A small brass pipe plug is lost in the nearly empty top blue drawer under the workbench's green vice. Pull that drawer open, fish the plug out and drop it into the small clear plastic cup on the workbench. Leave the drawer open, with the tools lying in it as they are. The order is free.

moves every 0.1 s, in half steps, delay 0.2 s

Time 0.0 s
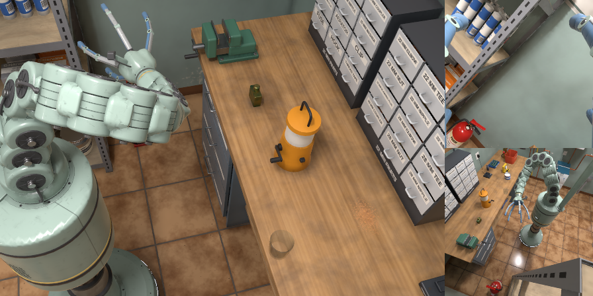C555 R435710479450517585587518547182t500400692i595469692m559581692r441581692l405469692e475661374

hold
R502502500
R500510500e502510500
R500520500
R500526500e502528498
R502534500e500536500
R500544500e498546500
R500550500e502550500
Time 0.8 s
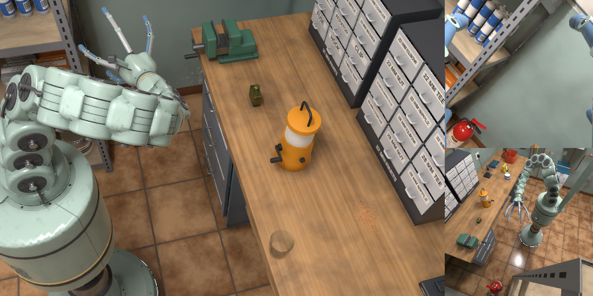C555 R435714479451517585587518547182t500400692i595469692m559581692r441581692l405469692e475664374

R500554500e502550500
R500550500e502550500
R500540500e500542500
R500540500e500538502
R500542500e500540500
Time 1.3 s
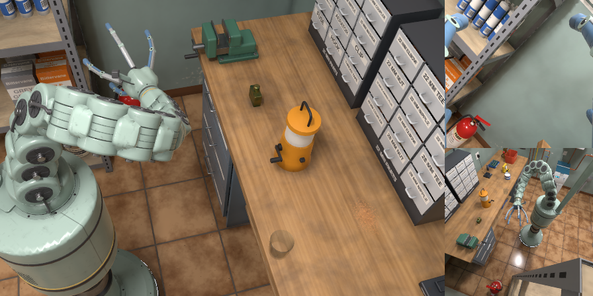C555 R435727479451517585587518547182t500400692i595469692m559581692r441581692l405469692e475677374

R500530500e500530500
R500536500e498534502
R500544500e498542502
R500546500e500546500
R500546500e498548498
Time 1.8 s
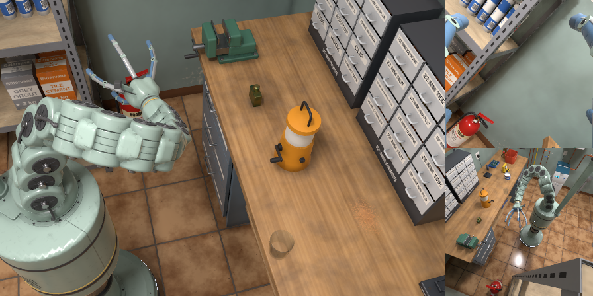C555 R435737479451517585587518547182t500400692i595469692m559581692r441581692l405469692e475687374

R500546500e500548500
R502546500e500544500
R500544500e500544500
R500548500e500548500
R500546500e500546500
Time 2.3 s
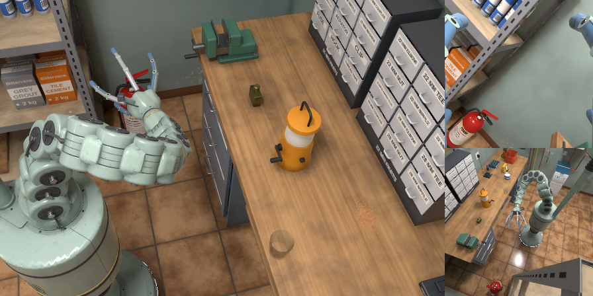C555 R436749479450517585587518547182t500400692i595469692m559581692r441581692l405469692e475700374

R500540500e500538500
R500540500e500540500
R500546500e500546500
R500548500e500548500
R500546500e498548500
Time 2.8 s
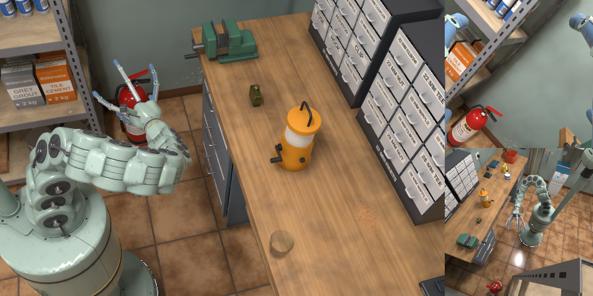C555 R435761479451517585587518547182t500400692i595469692m559581692r441581692l405469692e475711374

R500542500e500544500
R500538500e498536500
R500530500e500528500
R500520500
R500512500
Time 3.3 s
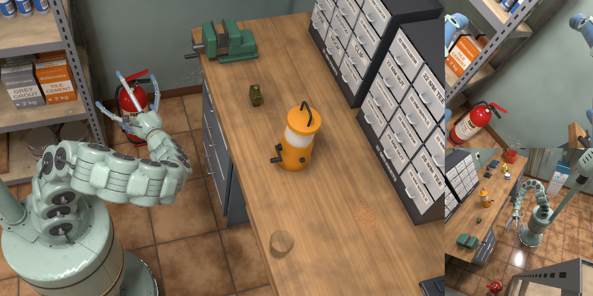C555 R435772479451517585587518547182t500400692i595469692m559581692r441581692l405469692e475723374

R500504500
hold
Re496502498
hold
hold
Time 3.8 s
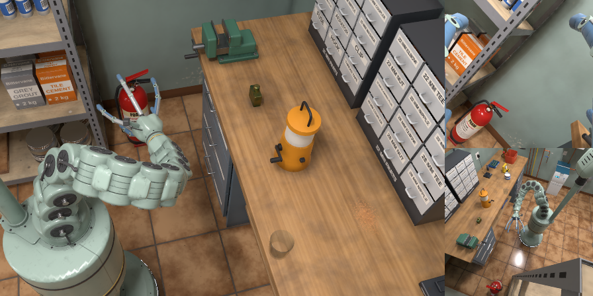C555 R435775479451517585587518547182t500400692i595469692m559581692r441581692l405469692e476726374

R508506508496502494500t500503500i497501500m498498500r502498500l503501500
R515516517490506488500t500509500i492503500m495493500r505493500l508503500
R519522525487508483500t500512500i489504500m493491500r507491500l511504500
R523526527485510479500t500510500i490503500m494491500r506491500l510503500
R529530533481514473500t500507500i490503500m494491500r506491500l510503500
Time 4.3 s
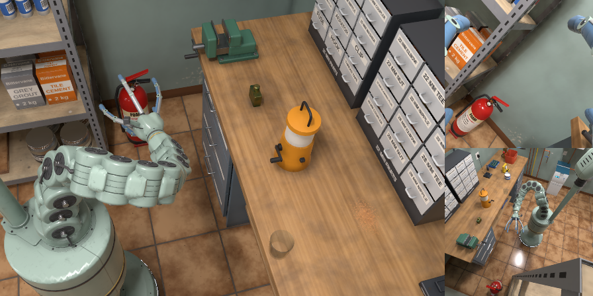C555 R437777481453522585588516545179t500404692i591470692m556577692r444577692l409470692e474724375

R531532537479516469500t500505500i490503500m494491500r506491500l510503500
R531534539479516469500t500505500i490503500m494491500r506491500l510503500
R533536539479516469500t500507500i490503500m494491500r506491500l510503500
R533536539479516469500t500508500i490503500m494491500r507491500l510503500
R532538541479516469500t500508500i489503500m493491500r507491500l511503500
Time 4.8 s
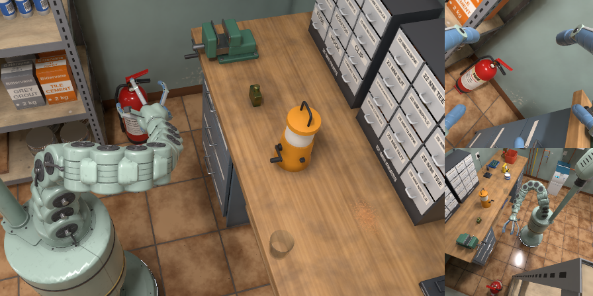C555 R446787490470546584594501533145t500418692i574476692m545562692r455562692l426476692e469716384

R530538541479516467500t500508500i489503500m493491500r507491500l511503500
R530540541479516467500t500509500i489504500m493491500r507491500l511504500
R530542541481518467500t500509500i489504500m493491500r507491500l511504500
R530542543481518467500t500509500i489504500m493491500r507491500l511504500
R528542543481516467500t500510500i489504500m493490500r507490500l511504500
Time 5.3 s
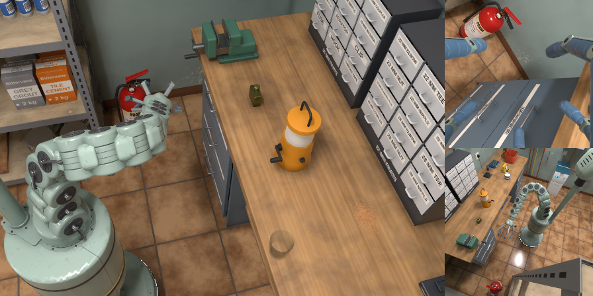C555 R457798500495566575595481523112t500432692i557482692m535548692r465548692l443482692e464711402

R530544543481516465500t500510500i488504500m493490500r507490500l512504500
R534546541481518465500t500510500i488504500m493490500r507490500l512504500e450518602
R530544543481518465500t500512500i488504500m493490500r507490500l512504500e442524606
R532546543481516465500t500512500i489504500m493490500r507491500l511504500e434526612
R532548543483516465500t500512500i494502500m497495500r503495500l506502500
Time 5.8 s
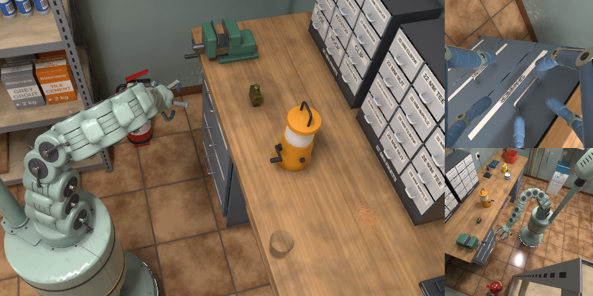C555 R467809511524575561589458516076t500448692i538488692m524533692r476533692l461487692e454712426

R534546545483516463500t500513500i496501500m498497500r502497500l504501500
R532548547483516463500t500502499i497501499m498497499r502497499l503501499
R532548547485516463500t500508498i486504496m491488496r509488496l514504496
R532546543487514464500t500503500i500500499m500499500r500499500l500500499
R527542539489512468500i504499501l497499501
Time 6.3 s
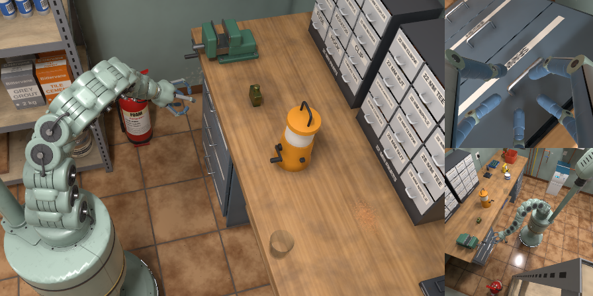C555 R479822522553573543576437514049t500466692i527491692m517523692r483524692l473491692e435722456

R521538535491510472500t500500501i503499501m502503501r498503501l497499501
R517530525493506478500t500502500i503499501m502503500r498502500l497499501
R511522518495504484500
R506512510i502499501
R500506504500500496500
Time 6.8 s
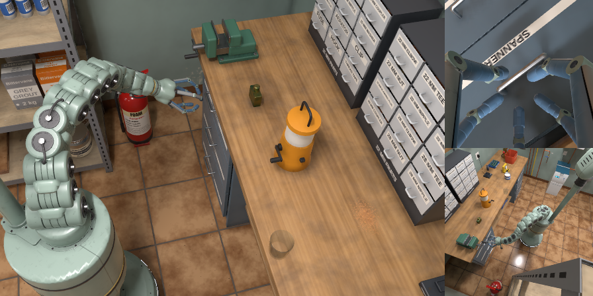C555 R488831530573562529560421515043t500470692i525492691m515521691r485521691l475492691e419742476

hold
hold
hold
hold
R516516507
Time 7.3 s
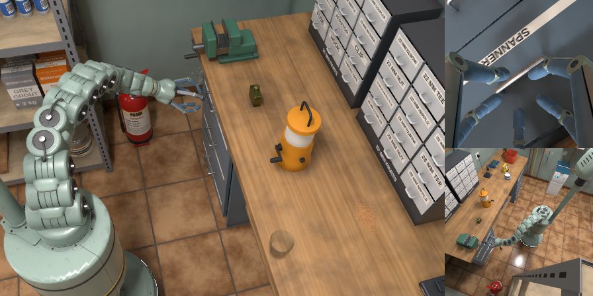C555 R488832531576559528557419515045t500471691i527491692m517524691r483523691l473491691e416746478

R529530515
R539540519
R541538520
R539534517
R529526515
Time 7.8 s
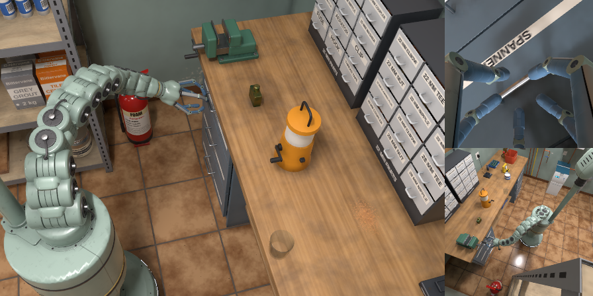C555 R493837534576559527557420515045t500471691i527491692m517524691r483523691l473491691e418753480

R516516509
hold
hold
Rt500503500i497501500m499498500r501499500l502501500
Rt500505500i495502500m498497500r502497500l504501500
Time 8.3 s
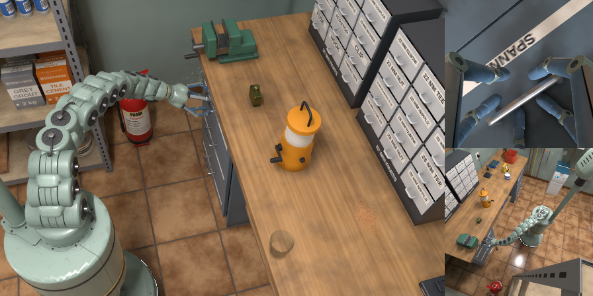C555 R500843536576559527557419515045t500471691i527491692m517524691r483523691l473491691e422761481

Rt500505500i495502500m498497500l504501500
Rt500505500i495502499m498497500r502497500l504501500
Rt500505500i495502499m498497500r502497500l504501500
Rt500505500i495502500m498497500r502497500l504501500
Rt500505500m498497500r502497500l504501500
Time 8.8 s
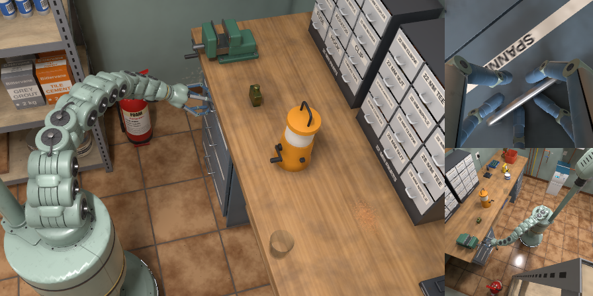C555 R500843536576559528557419515036t500477691i522493692m515520691r485520691l477492691e422761481

Rt500505500i496501500m498497500r502497500l504501500
Rt500505500i495502500m498497500r502497500l504501500
Rt500505500m498497500r502497500l504501500
Rt500505500i496501500m498497500r502497500l504501500
Rt500505500i495502500m498497500r502497500l504501500
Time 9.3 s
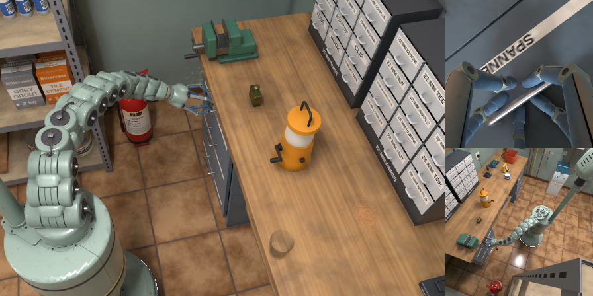C555 R500843537576559528557419515023t500486691i515495691m511516691r489515691l483494691e422761481

Rt500505500m498497500r502497500l504501500
Rt500505500i495502500m498497500r502497500l504501500
Rt500505500i495502500m498497500r502497500l504501500
Ri494502499m498497500r502497500l505502500
Rt500504499i493502499m497496500r503497500l505502500
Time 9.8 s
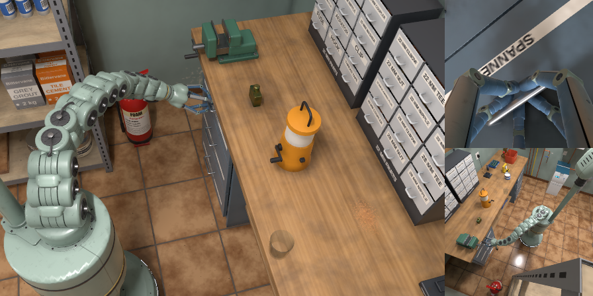C555 R500843537576559528557419515011t500493692i509497692m508511691r492511691l489496691e422761481

Rm500501500r503496500l506502500
R500500500r500501500l507502499
Rt500506498i491503496m497495498r503496498l507502497
Rt500507497i490503495m495493497r504495497l508503495
hold
R500500500
Ri491503496
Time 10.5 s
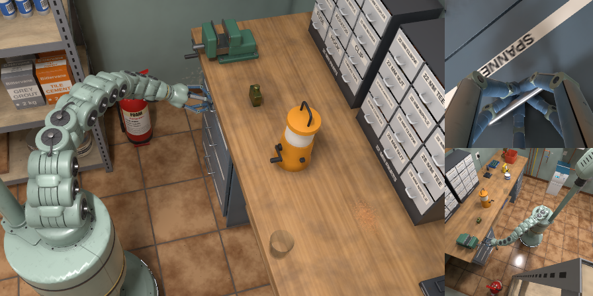C555 R500843537576559528557419515004t500495692i508498693m506509691r494508691l492497692e422761481

Rl507502497
hold
Ri492503496
hold
R492500498t500505497
R482500495
R466500491l506502497
R456500488i493502497
R443500484
R431500479
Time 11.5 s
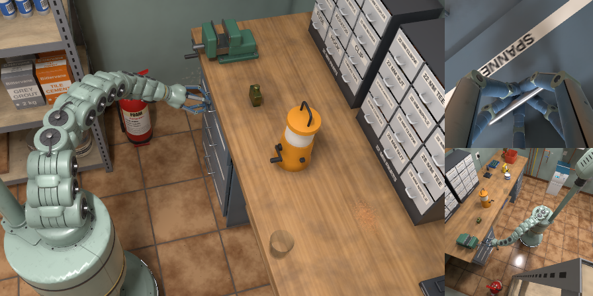C555 R497843536576559528557419515004t500495691i508497692m506508691r494508691l492497692e420760481

R419500477l506502498
R411500475
R403500472
R399500470
R397500470t500505497i494502497
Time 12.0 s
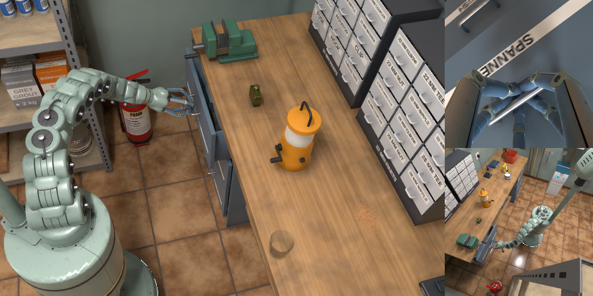C555 R479843531576559529557419515004t500495691i508497692m506508691r494508691l491497692e408755479

R399500470
R397500470
R399500470t500504498l505502498
R399500472
R399500470i494502498
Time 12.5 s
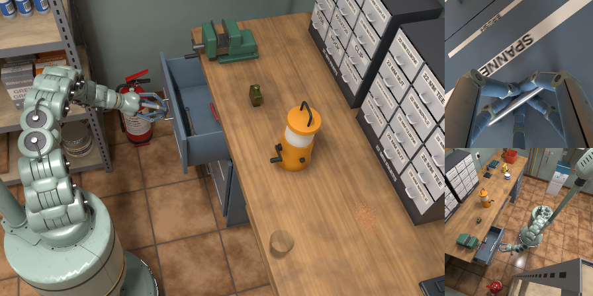C555 R453843524576559529557419515004t500495691i508497692m506508691r494508691l492497692e389751477

R397500470
R399500470
R405500472i495502498
R413502475
R425502479
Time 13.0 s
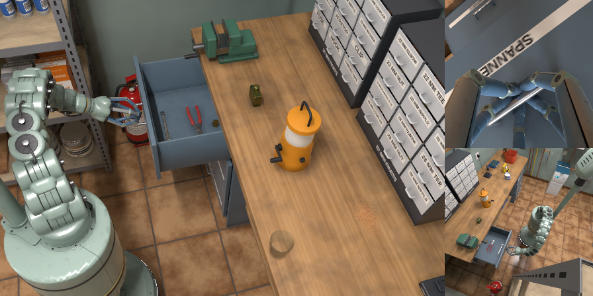C555 R427843517576559528557419515004t500495691i508497692m506508691r494508691l491497692e368749472

R437500482
R448500486
R460500489
R474500493t500504497l504501498
R486500495
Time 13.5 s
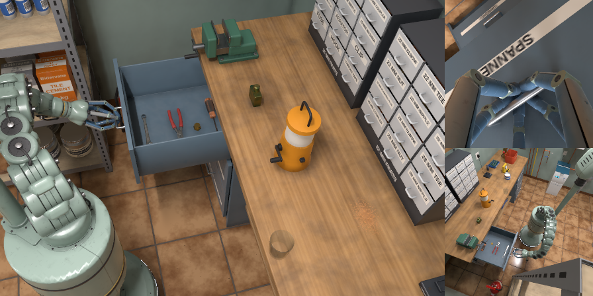C555 R409843512576559528557419515004t500495691i508497692m506508691r495508691l491497692e353750467

hold
R498500500t500504498
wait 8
Ri496501498
Rt500497499i502499499m500500499r500500499l498499499
Rt500485500i514495500m506508500r494508500l487496500
Rt500477501i522493501m510513501r490514501l480493501
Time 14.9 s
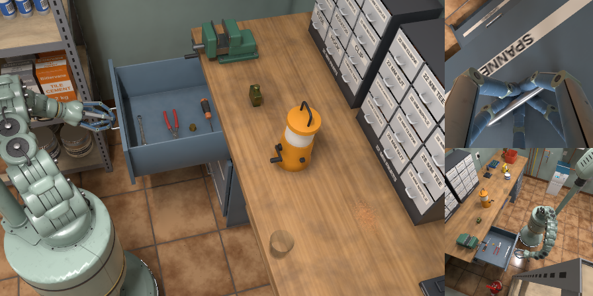C555 R405843511576559528557419515004t500495690i508497692m506508691r495507691l491497691e350750466

Rm509513501r490513501
Ri509497500l492497500
R498498498i501500499m502502500
R484488493t500501500l501500500
R470472489i498501500
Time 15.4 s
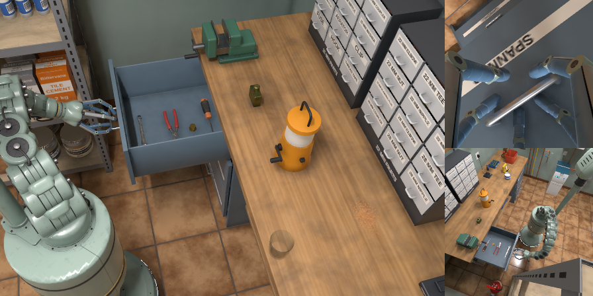C555 R405843511576559528557419515043t500471691i530490693m516522691r484522692l471491692e350750465

R463450483502498502500l501500500
R467430477506494504500t500500501l501500500
R487410477512492508500
R509398478514490513500l501500500
R531394483513488515500t500501500i499500499e572380457
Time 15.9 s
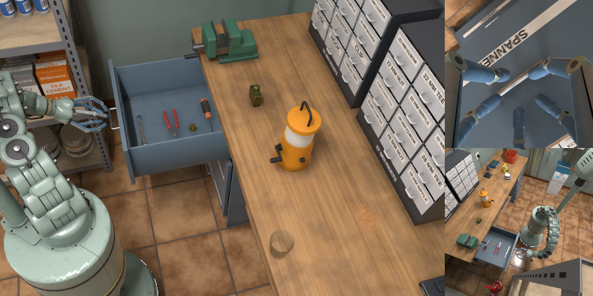C555 R398833508574560532558420515043t500472691i528491692m516522691r484522692l472491692e347740460

R551400486512490512500e582390457
R574422493508490508500l501500500
R594442500506492506500i499500500
R608466502502494502500
R612480504500496500500
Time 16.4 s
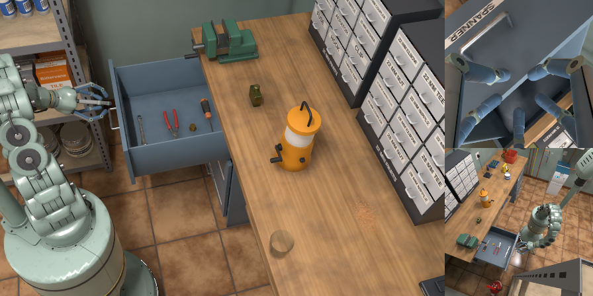C555 R406808504562562548565425513043t500473691i526491691m516522691r484522692l473491692e363711447

R612490506498496500500
R616494506498496498500
R616498506498494498500
R612500506498494500500
R612502506498494500500
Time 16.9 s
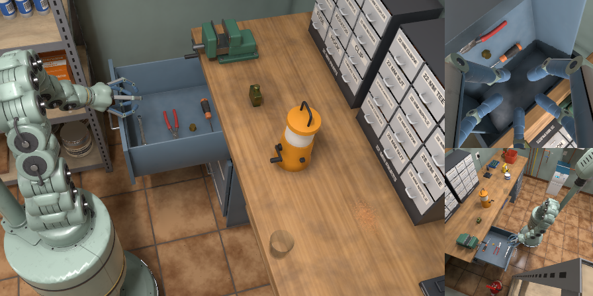C555 R435803505559562552565425516043t500473691i526492691m516522691r484522692l474492692e382705445

R610512512496492502500
R603532518492490506500
R593550522488490510500
R577570523481488513500
R561584526479486517500
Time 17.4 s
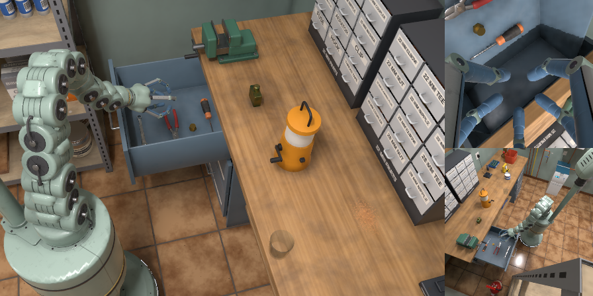C555 R464806508554565553565427523043t500473691i526492691m516522691r484523692l474492692e410706449

R543596530477486521500
R531598531479488521500
R523592531481488521500
R519588529481488521500
R515582529483488519500e568578515
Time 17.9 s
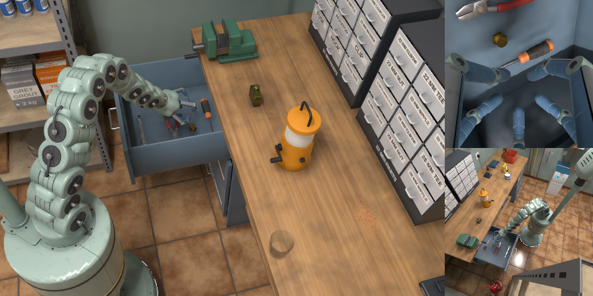C555 R478830514538582543572445542043t500473691i526492691m516522691r484523692l474492692e432720459

R509578534485486519500
R507566532489490518500
R501546524493492514500
R499528514496494510500
R500512506500498504500
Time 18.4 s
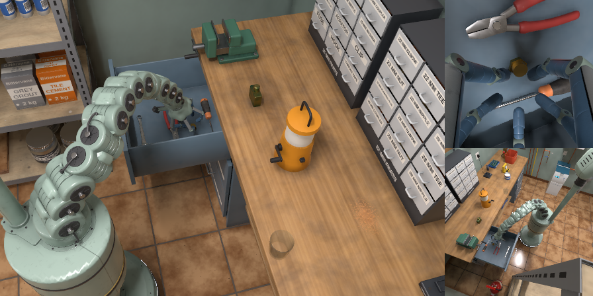C555 R482851519521593531575464556043t500473691i526492691m516522691r484523692l474492692e448739464

hold
R498500502
hold
R500504502
R504518508
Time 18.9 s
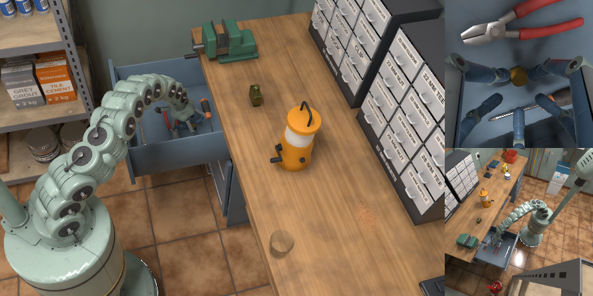C555 R482855520517594530575468558043t500473691i526492691m516522691r484523692l474492692e452743464

R506532512
R507540516
R507538516
R506536512
R504526510t500504500i496501500m498497500r502497500l504501500
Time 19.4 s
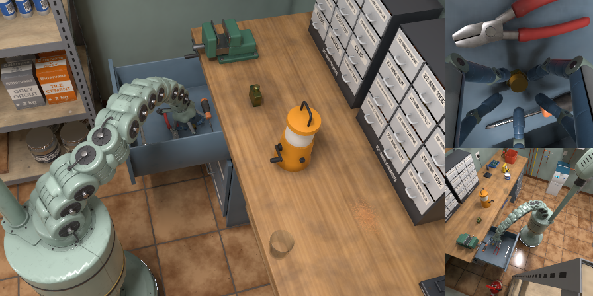C555 R483861522517594530575468558043t500473691i526492691m516522691r484523692l474492692e454749465

R504512504t500509500i491503500m494492500r506492500l510503500
R502508498t500512500i489504500m493490500r507490500l512504500
R500504498t500504499i498501499m498497499r502497499l502501499
R500504498t500505497i492502496m494492495r505494496l509503495
R500506500t500512493i483506491m487483490r511485491l520506490
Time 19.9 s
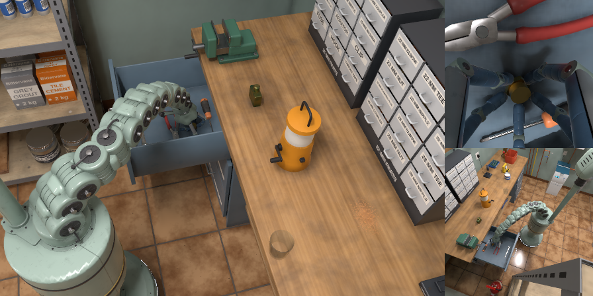C555 R484866524517594530575468558028t500480692i518494692m512517692r489516692l481494692e456756466

R500506500t500517492i477508489m484478488r515480489l526508488
Rt500517493i477507490m484478489l522507491
Rr514480489l524508489
hold
Ri477507490
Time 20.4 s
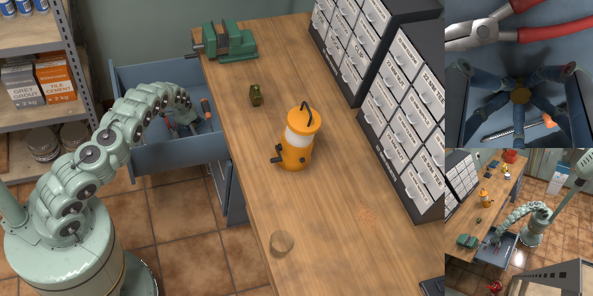C555 R484867524517594530575468558021t500485688i515495689m511515690r490514690l484495689e456756466

Rr514481490
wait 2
R498496498
R496480494500502500500
R492456488500504500500m485480490
R491432486500506500500i476508489l521507491
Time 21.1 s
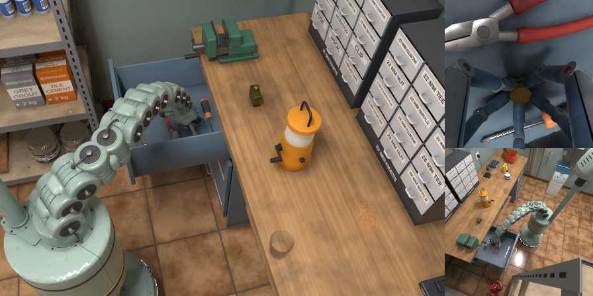C555 R484866524517594530575468558021t500486688i515495689m511515689r490514689l484495689e456755466

R489414480498508500500m485479489
R487402477498510500500m485479489
R485394475498510500500
R483390475498508500500
R483388473496510500500
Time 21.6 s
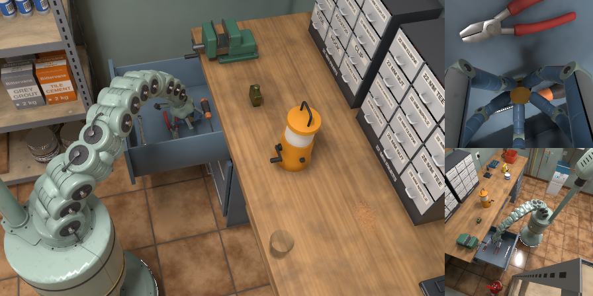C555 R481848519519594529578467553020t500486688i515495689m511515690r490514689l486495689e448737464

R483388473496510500500
R485392467496510500500
R490396460496512502500
R500400452498512500500
R508408438496512500500
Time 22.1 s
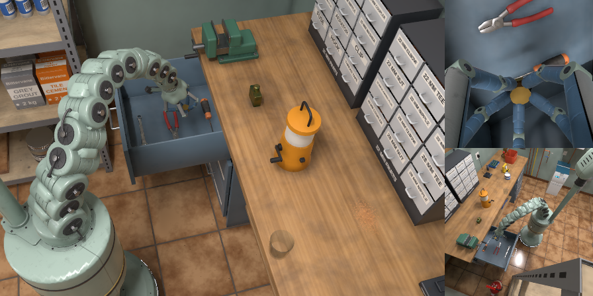C555 R478823513522594527582467548021t500486688i515495689m511515690r490514689l486495689e437712458

R517422423496514500500
R529432417496516500500t500514494m486479489r515482490l520506491e488446446
R537450407496516500500e496458448
R544462404496514500500
R546468404496514500500m486479489r515482490
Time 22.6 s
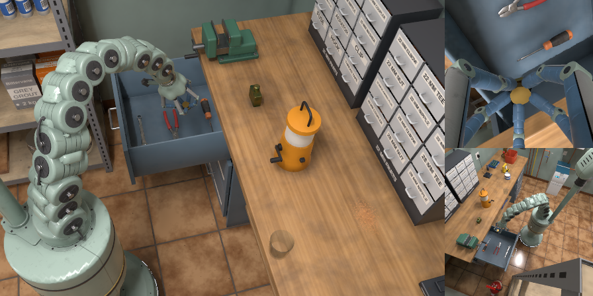C555 R480797494525594524587467537021t500486688i515495689m511515690r490514689l486495689e431693444

R546474400494514500500m486479489r515482490
R548472402496514500500m486479489r515482490
R548470400496514498500m486479489r515482490
R548474400496516498500m486479490r515482490l520506492
R548474400496514498500m487479490r515482490l520506492
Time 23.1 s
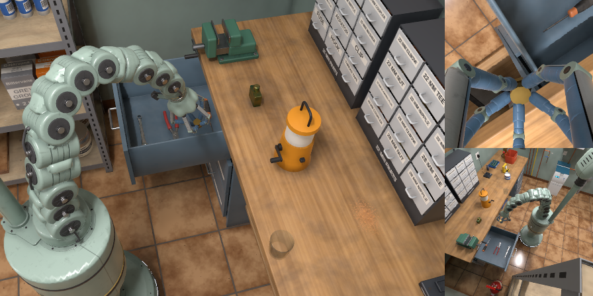C555 R491789468528594520591468527021t500486688i515495689m511515690r490514689l486495689e435684428

R550472402498514500500m487479490r515482490l520506492
R550474402498516500500m487479489r515482490l520506491
R550476402496516500500m487479489r515482490l520506491
R550476402496516500500m487479489r515482490l520506491
R552476402498516500500m487479490r515482491l520506492
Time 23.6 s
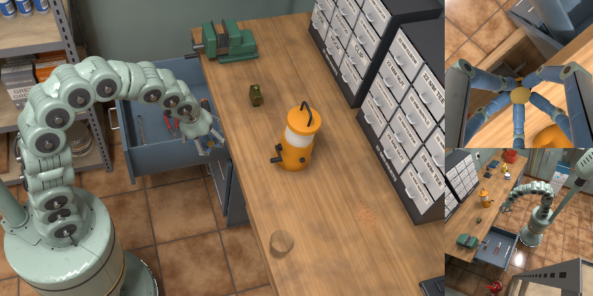C555 R504782441530594515593467515021t500486688i515495689m511515690r490514689l486495689e440678412

R554478402498518498500m487479490r515482491l520506492
R556478404498518498500m487478490r515482491l520506492
R556480406498518500500i477508489m487478490r516482490l520506492
R556484406498520502500i477509489m487478489r516482490l520506491
R558484406498520500500i476509489m487478489r516482490l520505491
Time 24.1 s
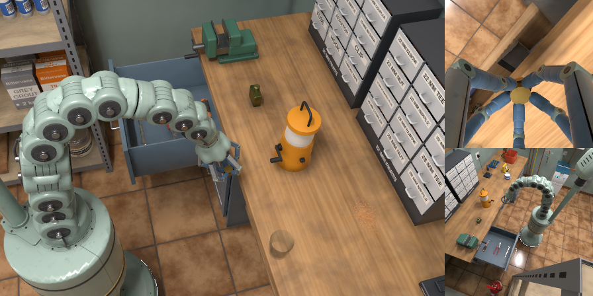C555 R517776415532594510595467501021t500486688i515495689m511515690r490514690l486495689e447676397

R560484406498520500500i476509489m487478489r516482490l520505491
R557484408500522500500i477509489m487478490r516482490l520505492
R561486410500522500500i477509489m487478490r516483490l520505492
R561490412500522500500i477509489m487478490r516483490l520505492
R559492420500522500500i477509489m487478489r516483490l520505491
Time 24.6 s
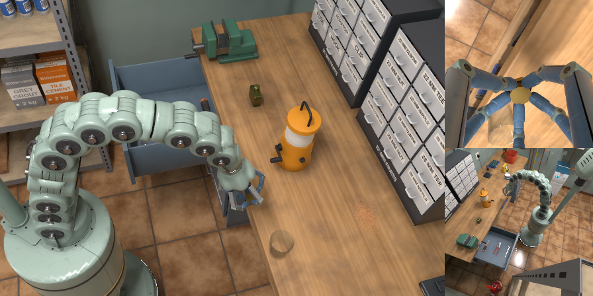C555 R531772389532595504594469484021t500486688i515495689m511515690r490514690l486496689e459676384

R553492434500520498500i477509489m487478489r516483490l520505491
R540496449498516500500i477509489m487478490r516483490l520505492
R529496463498510498500i477509489m487478490r516483490l520505492
R517500479500506500500i477509489m488478490r516483490l520505492
Ri477509488m488478489r516483489l520505491
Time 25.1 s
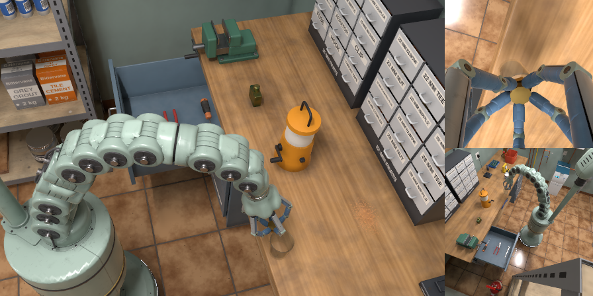C555 R545769369530595499590471467021t500486688i515495689m511515690r490514690l486496689e471681374

Ri477509488m488478489r516483489l520505491
R500500500498500498500i477509489m488478489r516483490l520505491
R500500500i477509489m488478489r516483490l520505491
R500504500i477509489m488478489r516483490l519505491
R506514498i477509489m488478489r516483490l519505491
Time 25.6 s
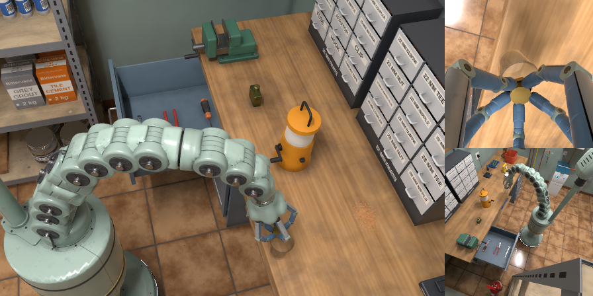C555 R547769366531595498589471465021t500486688i515495689m511515690r490514689l486496689e473682372

R512524496i477509489m488478489r516483490l519505491
R516532495t501515493i477509489m488478489r516483490l519505492
R516532495i477509489m488478489r516484490l519505492
R514528497i477509489m488478489r516484490l519505492
R510520496t500510496i484506493m492485494r511489494l513503495
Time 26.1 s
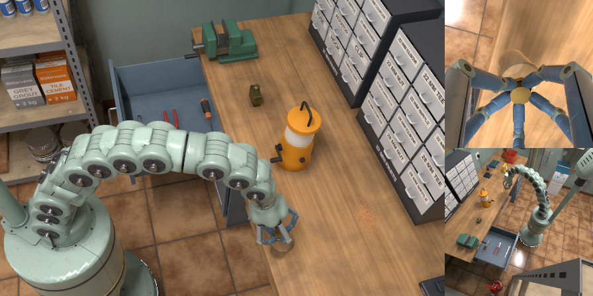C555 R549774365531595497589470465021t500486688i515495689m511515690r490514689l486495689e475684372

R504510498t500502499i496501499m498496499r503497499l503501499
Rt500499500i501500500m500501500r500501500l499500500
Rt500499500i501500500m501501500r499501500l499500500
Rt500498500i501500500m501501500r499501500l498499500
Rt500498500i502499500m501501500r499501500l498499500
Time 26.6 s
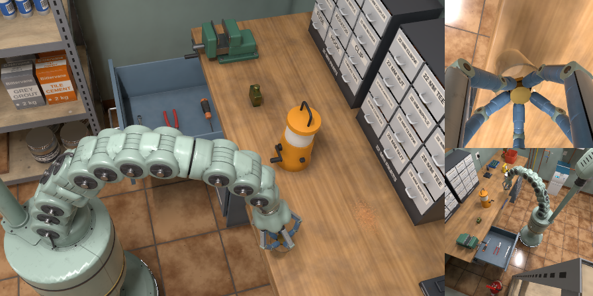C555 R552778365531595497589470465023t500485689i517495690m512516690r489515690l485495689e478687371

Rt500498500r499501500
Rt500498500i503499500m501501500r499502500l497499500
Rt500496502i503499501m501502501r498503501l495498501
Rt500495502i504499501m502502501r498503501l495498501
Rt500495502l496499501
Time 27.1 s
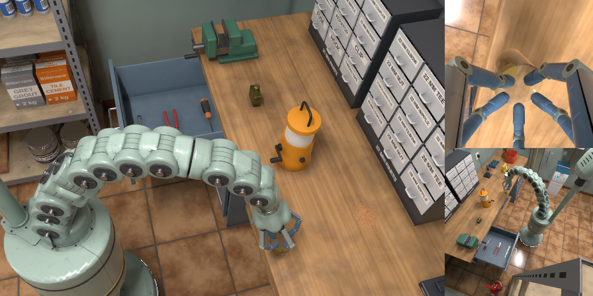C555 R552778365531595497589470465029t500481689i519494690m513518690r488517690l482494690e478687371

Ri502499501m501502500r499502500l498499501
Rt500498501
Rr499501500
Rt500499500i501500500l499500500
hold
R494490500
R486476501t500498500i501500500m501501500r499501500l499500500
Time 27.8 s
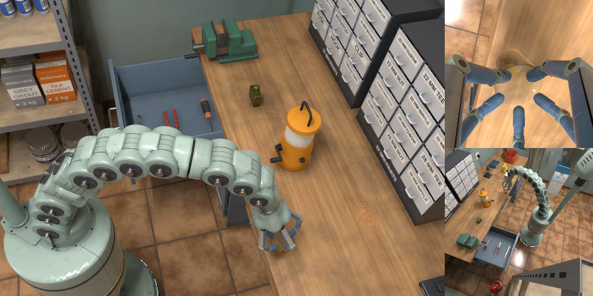C555 R551778365531595497589470465039t500475691i524492691m515521691r485521691l476492691e478687371

R478458501t500493500i507498500m504506500r496506500l493498500
R472448501t500489500i511496500m507509500r493509500l489497500
R468438503i509497500
R466432503
R466438503502500502500
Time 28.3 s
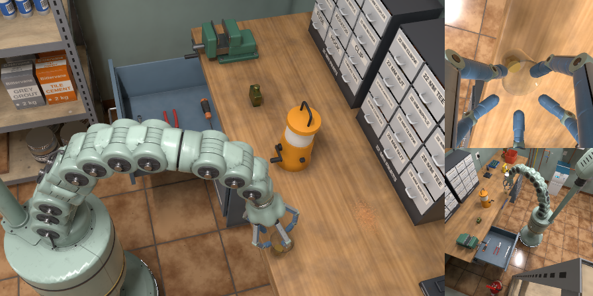C555 R546769365531595497589470465056t500465691i533489692m520528691r480528691l467489691e472682372

R470448501
R480458501
R484470501
R490484502
hold
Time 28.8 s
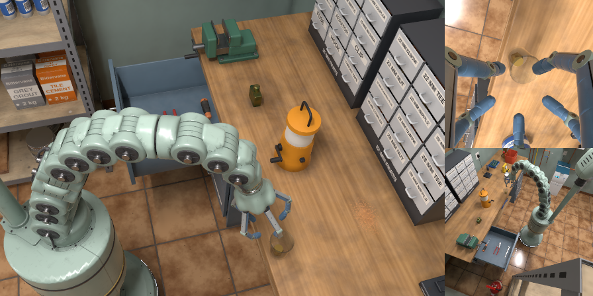C555 R539755366531595498589470465062t500463691i535489692m522530691r478530691l465488691e463673372

hold
hold
R500500500
hold
hold
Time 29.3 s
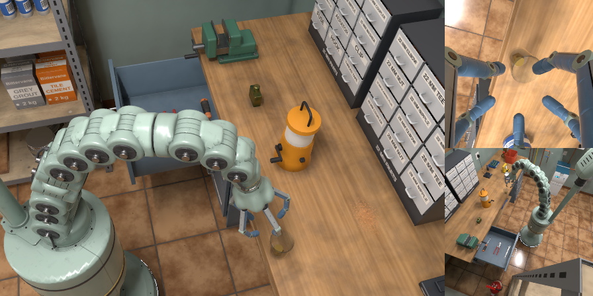C555 R538753366531595498589470465062t500463691i535489692m522530691r478530691l465488691e462672372

hold
hold
hold
hold
hold
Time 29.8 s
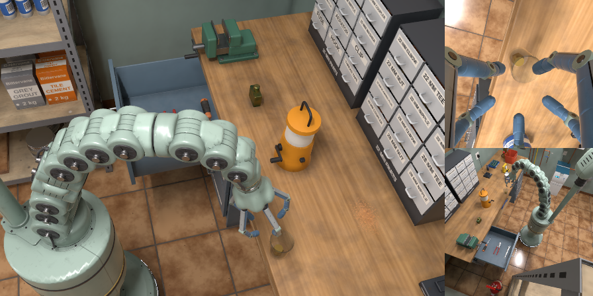C555 R538753366531595498589471465062t500463691i535489692m522530691r478530691l465488691e462673372

done
